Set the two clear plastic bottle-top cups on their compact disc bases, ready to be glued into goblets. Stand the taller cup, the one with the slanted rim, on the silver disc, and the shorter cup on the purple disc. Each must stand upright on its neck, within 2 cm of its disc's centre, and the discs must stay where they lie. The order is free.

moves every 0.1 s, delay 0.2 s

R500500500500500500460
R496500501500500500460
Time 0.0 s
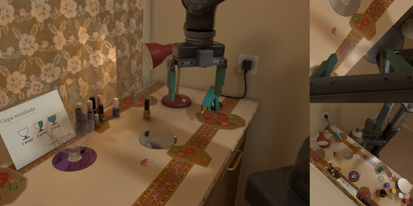C523 R527563406500600500597500525110e591448369

R489501502500500500460
R479503503
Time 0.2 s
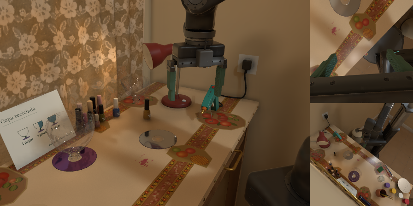C523 R526563406500600500597500525110e590449369

R468504505500500501460
R459505506500500501468
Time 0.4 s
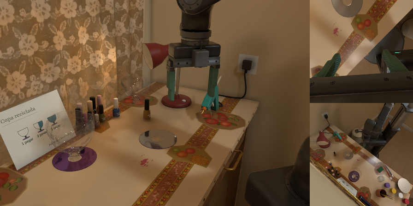C523 R523563406500600500597500525083e589449370

R454506506499500501500
R452506507499500502500
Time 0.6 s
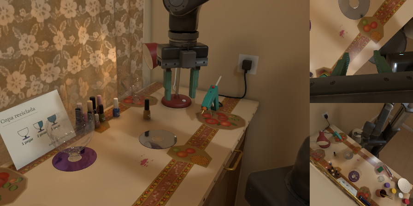C523 R513564408500600500597500525040e578450373

R451506507
R451506507
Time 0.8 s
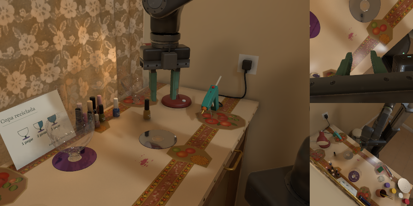C523 R502566409499600499597501525040e569452375

R452507507500500501500
R453508507500500502500
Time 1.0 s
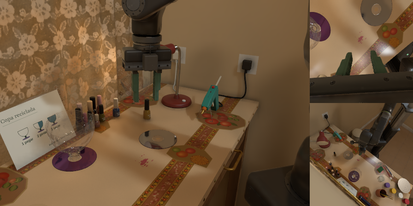C523 R494567410499600499597502525040e564453376

R453508507
R458508506500500502500
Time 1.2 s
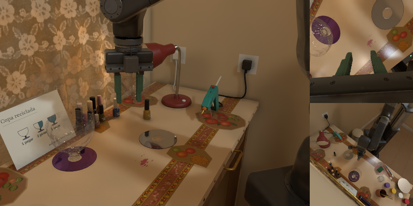C523 R480569412498600499597502525040e551459379

R466509505
R476507503
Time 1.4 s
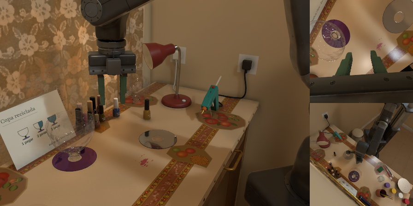C523 R472571413497600499597503525040e547461380

R486504502
R494502501
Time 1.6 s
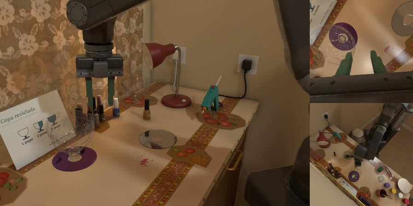C523 R466573414497600499597503525040e540465381

hold
hold
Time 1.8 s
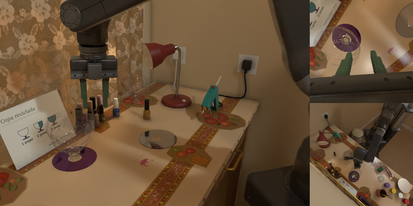C523 R463573415497600499597504525040e537467382

R501499500
hold
hold
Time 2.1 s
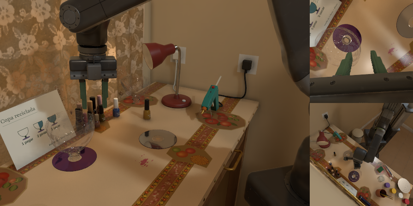C523 R463574415496600499597504525040e537467382

R502498500
hold
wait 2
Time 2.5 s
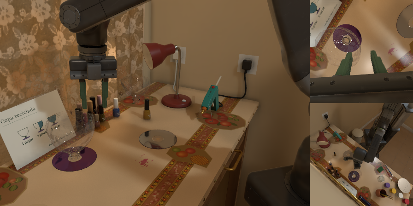C523 R463573415496600499597504525040e537467382

R500506499
R499513499
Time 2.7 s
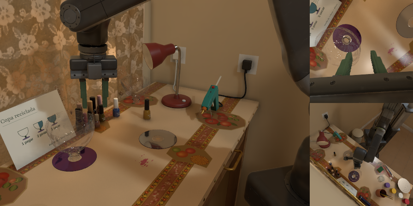C523 R463573415496600499597504525040e537467382

R498518498
R498520498
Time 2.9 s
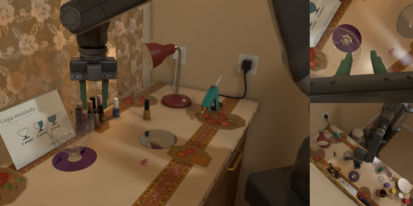C523 R463575415496600499597504525040e537467382

R499520499
R500518499
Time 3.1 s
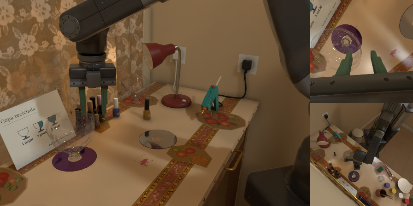C523 R462581414496600499597504525040e533469382

R501513499
R501508499
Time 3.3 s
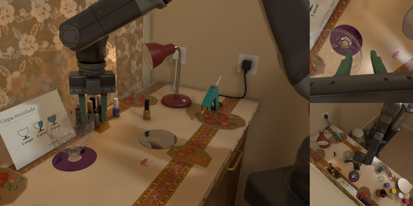C523 R461585414496600499597504525040e531471383

R500503500
hold
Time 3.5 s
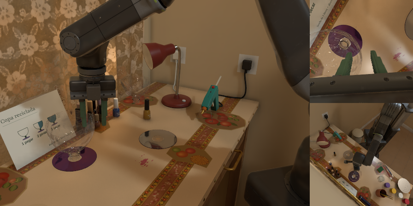C523 R462587414496600499597504525040e530472383

R501499500
hold
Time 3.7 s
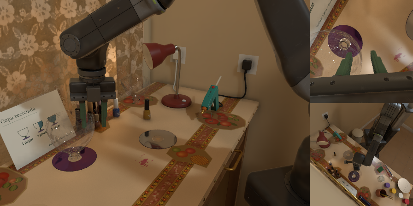C523 R461587414496600499597504525040e530472383

R501499500500500500460
hold
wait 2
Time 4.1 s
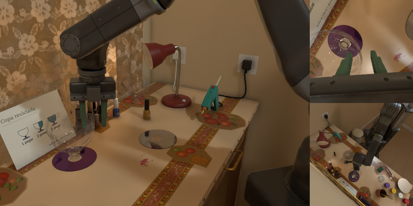C523 R461587414496600499597504525040e530472383

hold
hold
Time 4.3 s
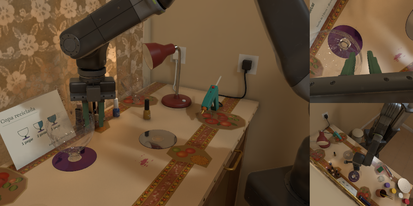C523 R461587414496600499597504525005e530472383

hold
hold
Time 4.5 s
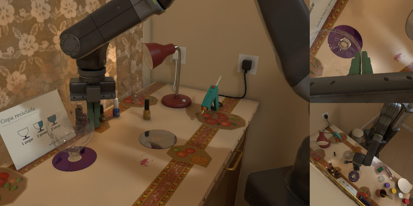C523 R461587414496600499597504525003e530472383

R501492500
R503483500
R509474503
R518470508
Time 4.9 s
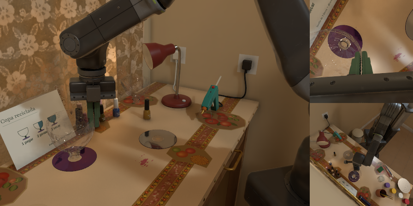C523 R461585414496600499597504525003e532471383

R531476514
R542486519
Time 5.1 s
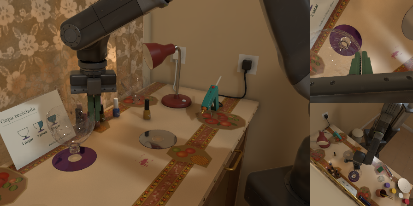C523 R464579415496600499597504525003e537467382

R547492521
R548495521500500500500
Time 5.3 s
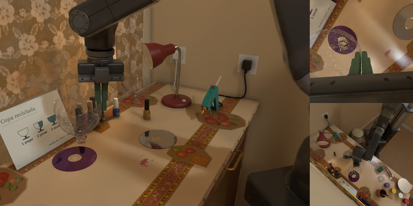C523 R469576417496600499597504525003e540465383

R547497522
R547498522
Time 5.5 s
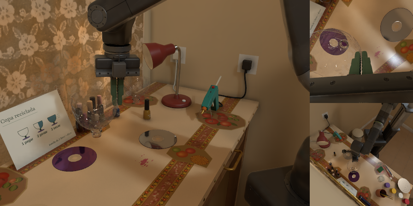C523 R479574422496600499597504525003e547461384

R548500521
R548502521
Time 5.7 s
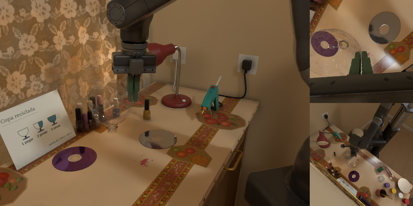C523 R489573427496600499597505525003e553459385

R546506521
R543510520
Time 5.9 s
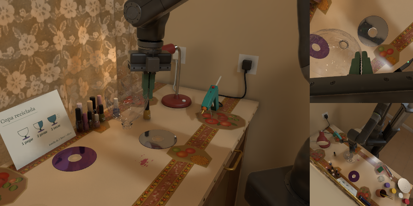C523 R502573433496600499597505525003e561456387

R533518515
R521522510
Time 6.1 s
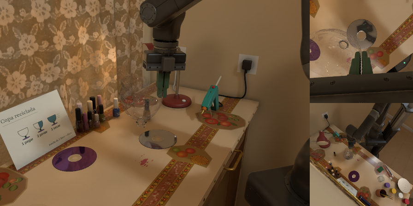C523 R512575437496600499597505525003e564455389

R510519505
R504512501
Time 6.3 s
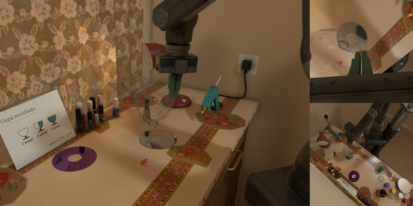C523 R518578440496600498597505525003e564456390

R501505499
hold
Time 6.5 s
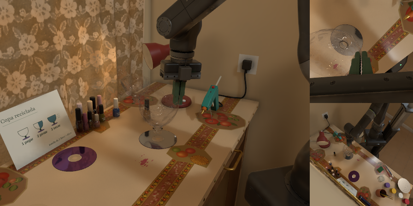C523 R520583441496600499597504525003e562457392

hold
R501500500
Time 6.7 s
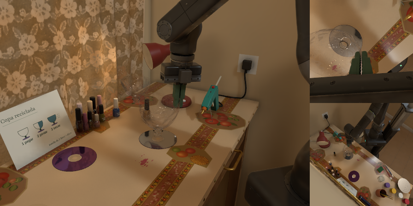C523 R520584441496600499597504525003e561457393

hold
R501503499
R501506499
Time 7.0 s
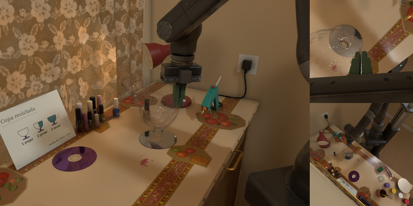C523 R520585441496600499597504525003e561457393

R500507499500499501500
R500506500
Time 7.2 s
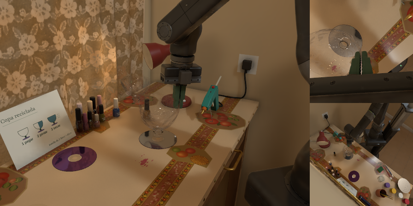C523 R520586441496600499597504525003e560458394

hold
hold
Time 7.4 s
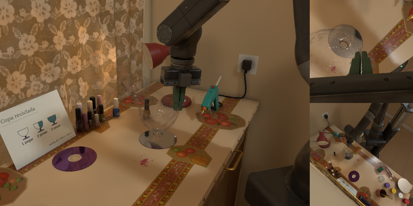C523 R520587441495600499596505526003e560458394

hold
R501500499500500500537
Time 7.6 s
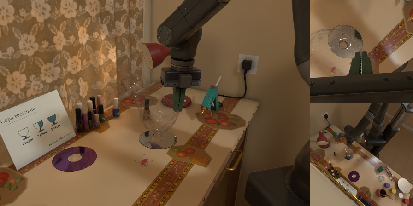C523 R520588441495600499596505526003e559458395

hold
hold
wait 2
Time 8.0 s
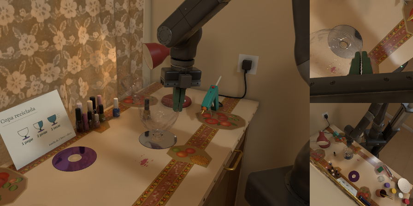C523 R520588441495600499596505526013e559458395

hold
hold
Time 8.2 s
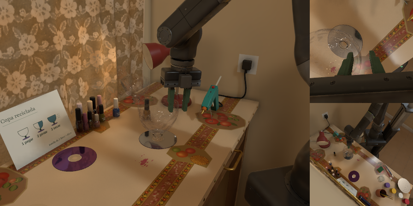C523 R520588441495600499596505526040e559458395

hold
R501490500
R501480500501500500500
R499468503504498500500
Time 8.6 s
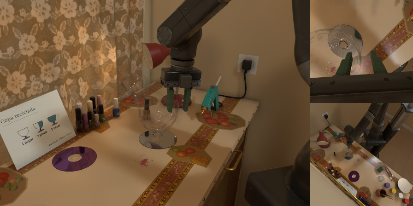C523 R520588441496600499596505526040e560458394

R492462507507496500500
R476471516510494501500
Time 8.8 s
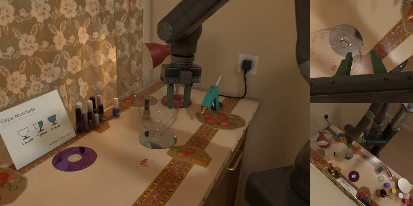C523 R520582441496600500596504527040e564456391

R461487524513493501500
R453500529514493500500
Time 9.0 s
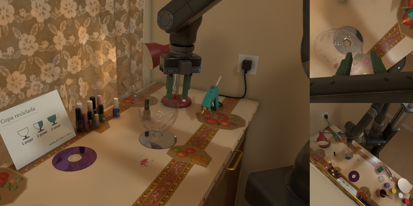C523 R517574443495600506595503530040e566455388

R453505531514492501500
R453507532514492501500
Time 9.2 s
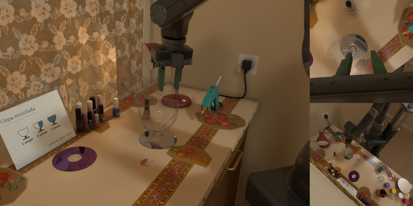C523 R510572448494599513594501534040e563456389

R455507534514492501500
R458507538514492501500
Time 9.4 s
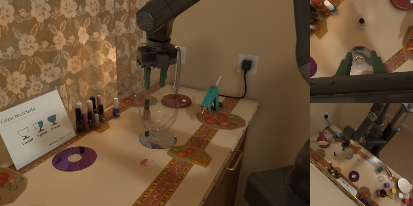C523 R500573455493597523592497540040e556459391

R463507542515492502500
R472506548515492502500
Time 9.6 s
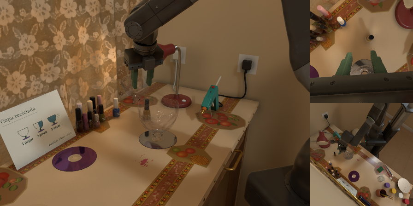C523 R487575464491593535589492546040e545465396

R481506551514492502500
R486507547512493501500
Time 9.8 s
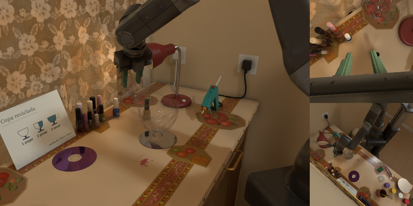C523 R481576471489590542586488549040e542468399

R488508538510494501500
R490506525507496501500
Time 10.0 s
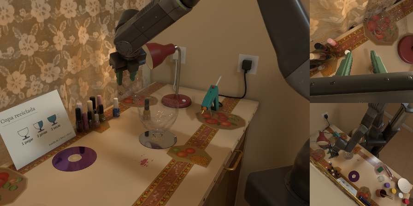C523 R476578482485586550584484553040e539472404

R494504514
hold
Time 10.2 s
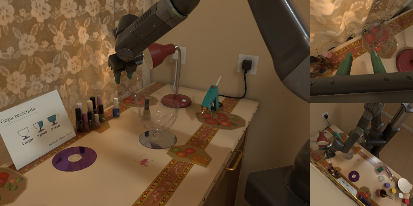C523 R473580491483582555581480555040e536476408

R501500501
hold
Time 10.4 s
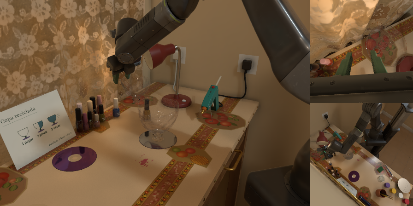C523 R471581494482580557580479555040e535478410

R501499500
R501499501
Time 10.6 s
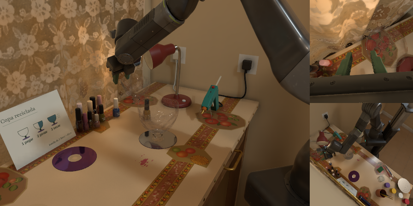C523 R471581494482580557581479555040e534478411

R500501506
R500504512
R499508517
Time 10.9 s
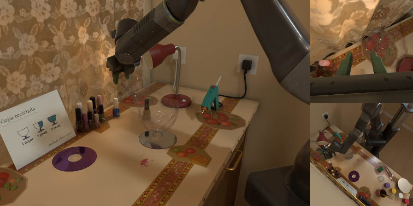C523 R471581495482580557581479555040e534478411

R499511518
R501513514
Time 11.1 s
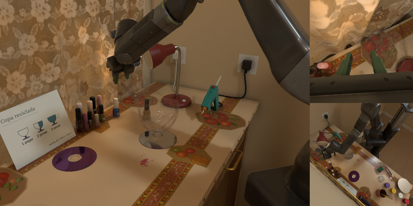C523 R471582497482580557581479555040e534480412

R503514508
R503512503
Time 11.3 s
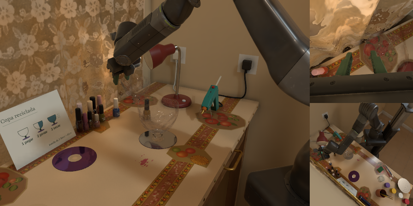C523 R470585502482580557581479555040e532484416

R502509500
hold
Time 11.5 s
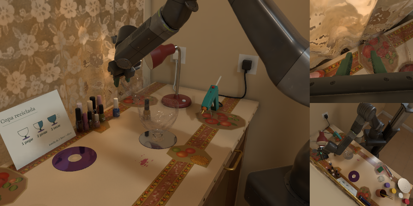C523 R471589504482580557580479555040e531486418

hold
R501499500
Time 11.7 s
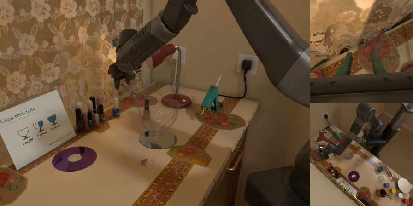C523 R471590504482580557580479555040e531486418

hold
R501499499500500500460
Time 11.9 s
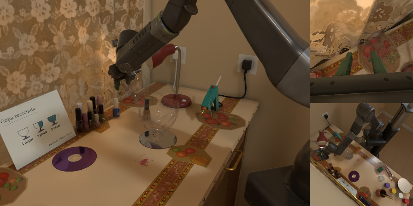C523 R471590504482580557581479555040e531486418

hold
hold
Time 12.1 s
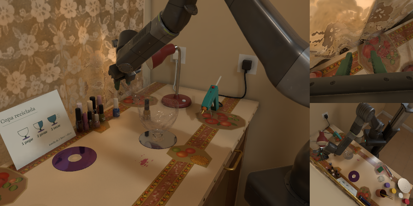C523 R471590504482580557581479555040e531486418

hold
hold
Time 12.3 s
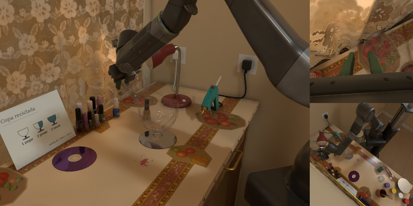C523 R471590504482580557580479555019e531486418

hold
hold
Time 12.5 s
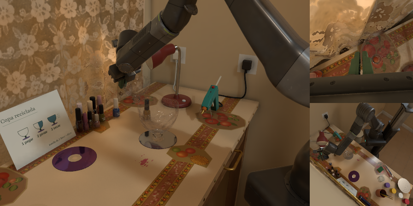C523 R471590504482580557580479555004e531486418

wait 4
R502498499
hold
hold
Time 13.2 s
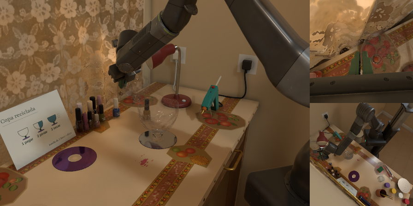C523 R471590504482580557580479555004e531486418

hold
R499492497
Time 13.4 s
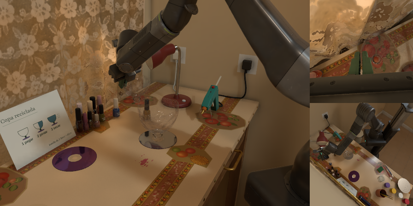C523 R471590504482580557580479555004e531486418

R497483492
R493475482
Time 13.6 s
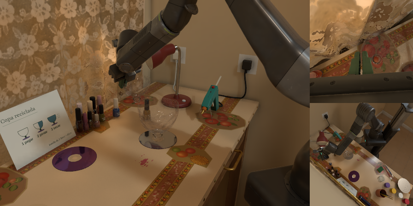C523 R471590504482580557581479555004e531486418

R490471472
R486469465
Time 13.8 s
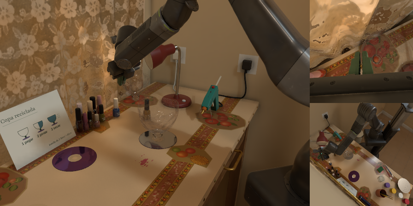C523 R470586501482580557580479556004e532484416

R484469461
R484470458
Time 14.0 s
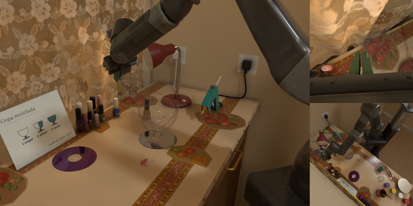C523 R467579495482580557581479555004e532480412

R485471457
R486472456
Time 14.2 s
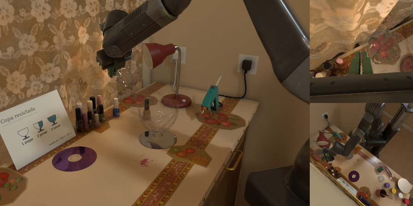C523 R463573486482580557580479555004e533477405

R487473455
R487476454
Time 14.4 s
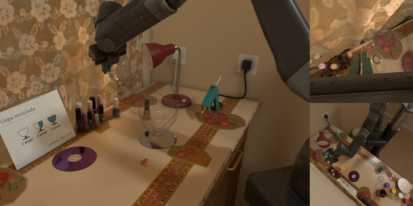C523 R460566476482580557581479555004e534473399

R488480452
R487486450
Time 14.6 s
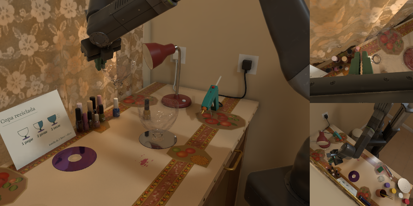C523 R457561466482580557580479555004e536470393

R486494449
R484502450
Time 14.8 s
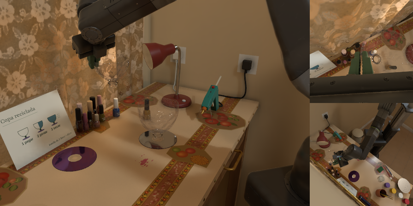C523 R454557456482580557581479555004e537468388

R483509451
R483515453
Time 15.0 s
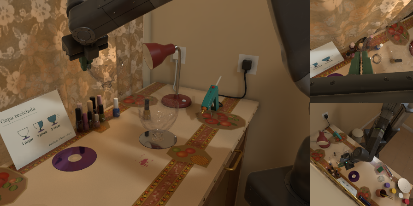C523 R450556444482580557581479555004e537467383

R484519454
R484524455
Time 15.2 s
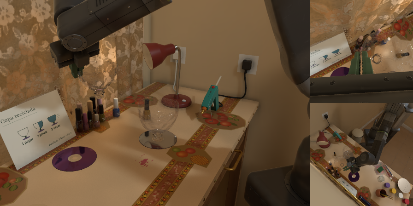C523 R445560431482580557581479555004e533469376

R485527457
R486530460
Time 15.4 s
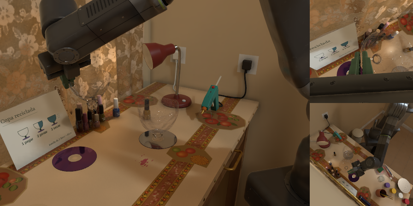C523 R442565421482580557581479555004e529472372

R487532463
R490532472
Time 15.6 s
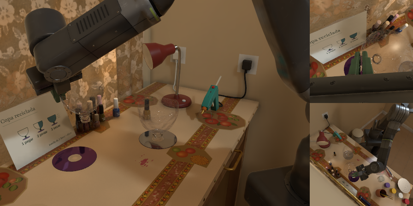C523 R438572412482580557581479555004e525475368

R493530481
R497522490
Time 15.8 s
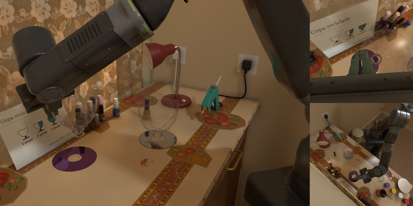C523 R436578407482580557581479555004e522477366

R500513496
R501506499
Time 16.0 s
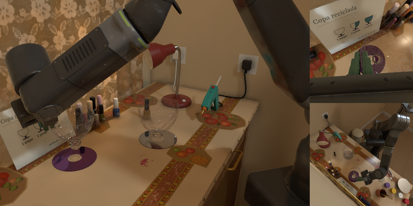C523 R435584403482580557581479555004e518481363

hold
hold
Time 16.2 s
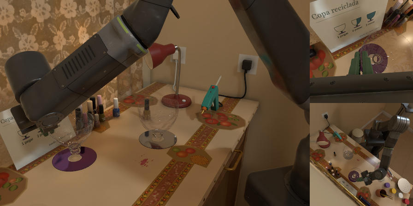C523 R435586403482580557581479555004e517482363

R501498501500500501500
hold
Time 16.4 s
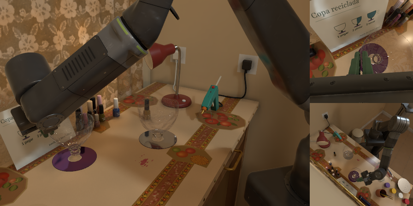C523 R435586403482580557580479555004e517483363

R501499500
hold
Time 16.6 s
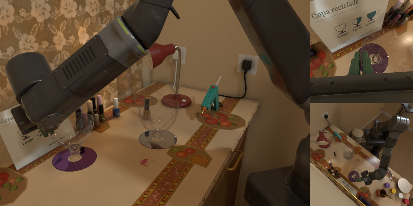C523 R435586403481580557581480555004e517483363

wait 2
R500500501
hold
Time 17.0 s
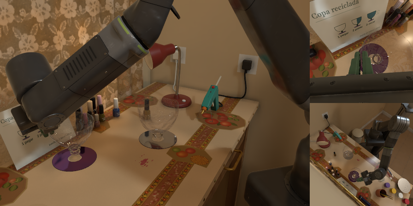C523 R435586403481580557581480555004e517483363

hold
hold
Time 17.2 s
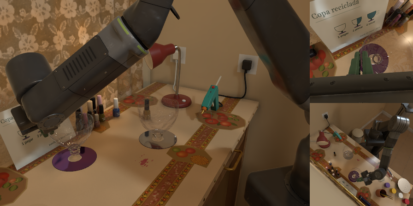C523 R434586403481580557581479555004e517483363

R502502501
R502506501
R501507501500499499500
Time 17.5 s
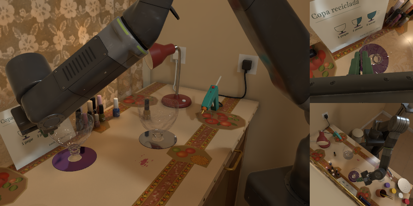C523 R434586403481580557581479555004e517483363

R501506500
R501503500
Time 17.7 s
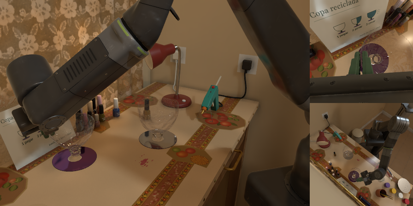C523 R435588403481580557581479556004e516484363

hold
hold
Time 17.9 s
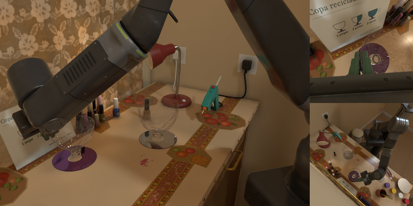C523 R435589403481580557580479556004e516484363

R501500500500500500536
hold
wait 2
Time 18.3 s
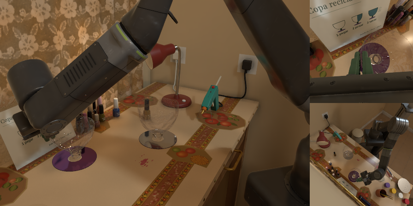C523 R435590403481580557580479556004e515484363

hold
hold
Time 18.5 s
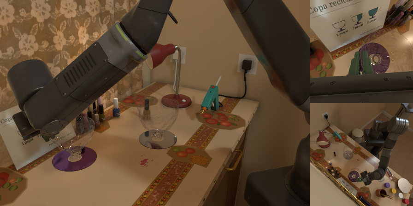C523 R435590403481580557580479556019e515484363

hold
hold
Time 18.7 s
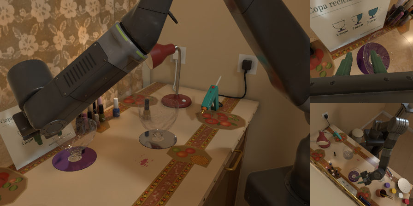C523 R435590403481580557580479556040e515484363

hold
hold
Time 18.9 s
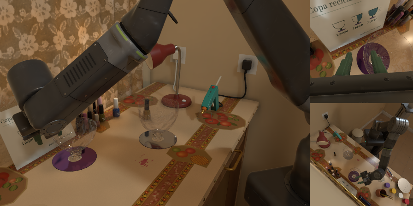C523 R435590403481580557580479556040e515484363

hold
hold
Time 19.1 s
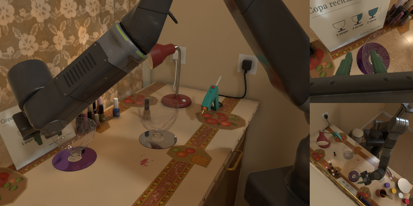C523 R435590403481580557580479556040e515484363

R499492500
R498483499
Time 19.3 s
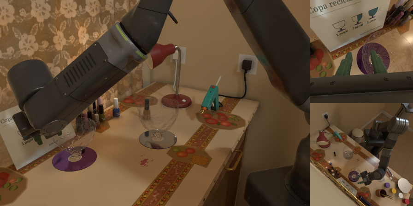C523 R435590403481580557580479556040e515484363

R498472497
R501465495
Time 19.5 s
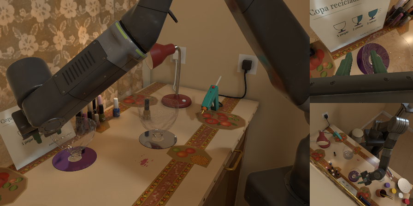C523 R434588403481580557580479556040e516484363

R510461494
R520462494
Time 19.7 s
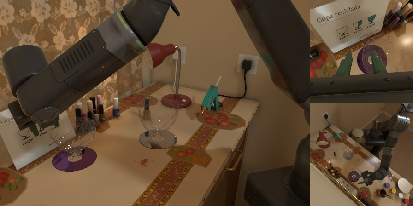C523 R434579402481580557580479556040e520480362

R524467494
R522474495
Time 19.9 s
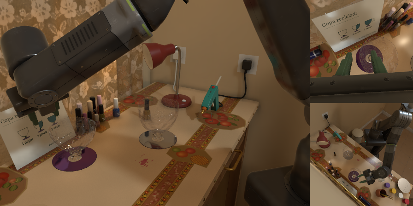C523 R436573401481580557580479556040e522477362

R516483497
R510491498
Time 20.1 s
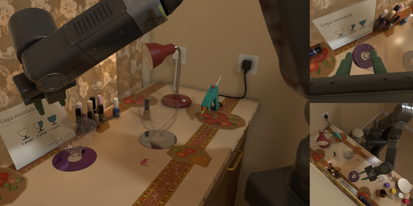C523 R442566400481580557580479556040e529472362

R505496499
hold
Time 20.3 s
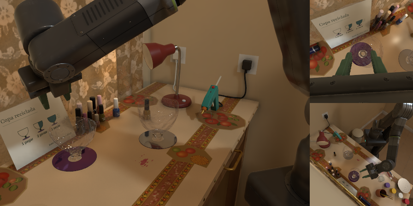C523 R445563399481580557580479556040e534468362

hold
hold
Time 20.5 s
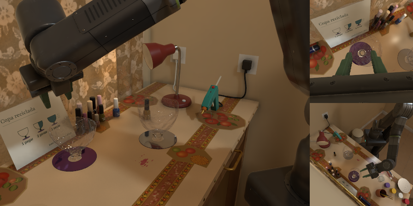C523 R445562399481580557580479556040e534468361

hold
hold
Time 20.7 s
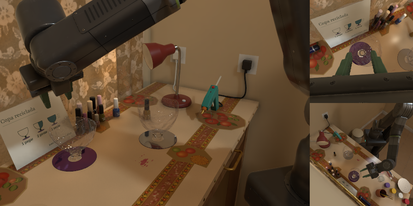C523 R445562399481580557580479556040e534468361

hold
hold
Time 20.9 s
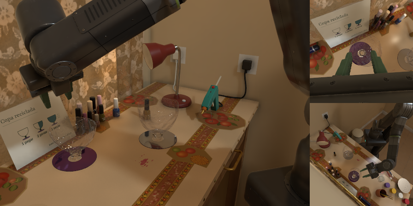C523 R445562399481580557580479556040e534468361

hold
hold
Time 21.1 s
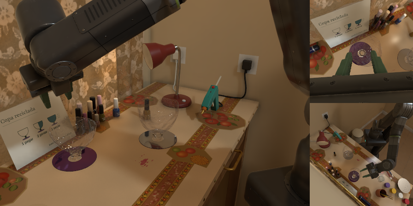C523 R445562399481580557580479556040e534468361

done
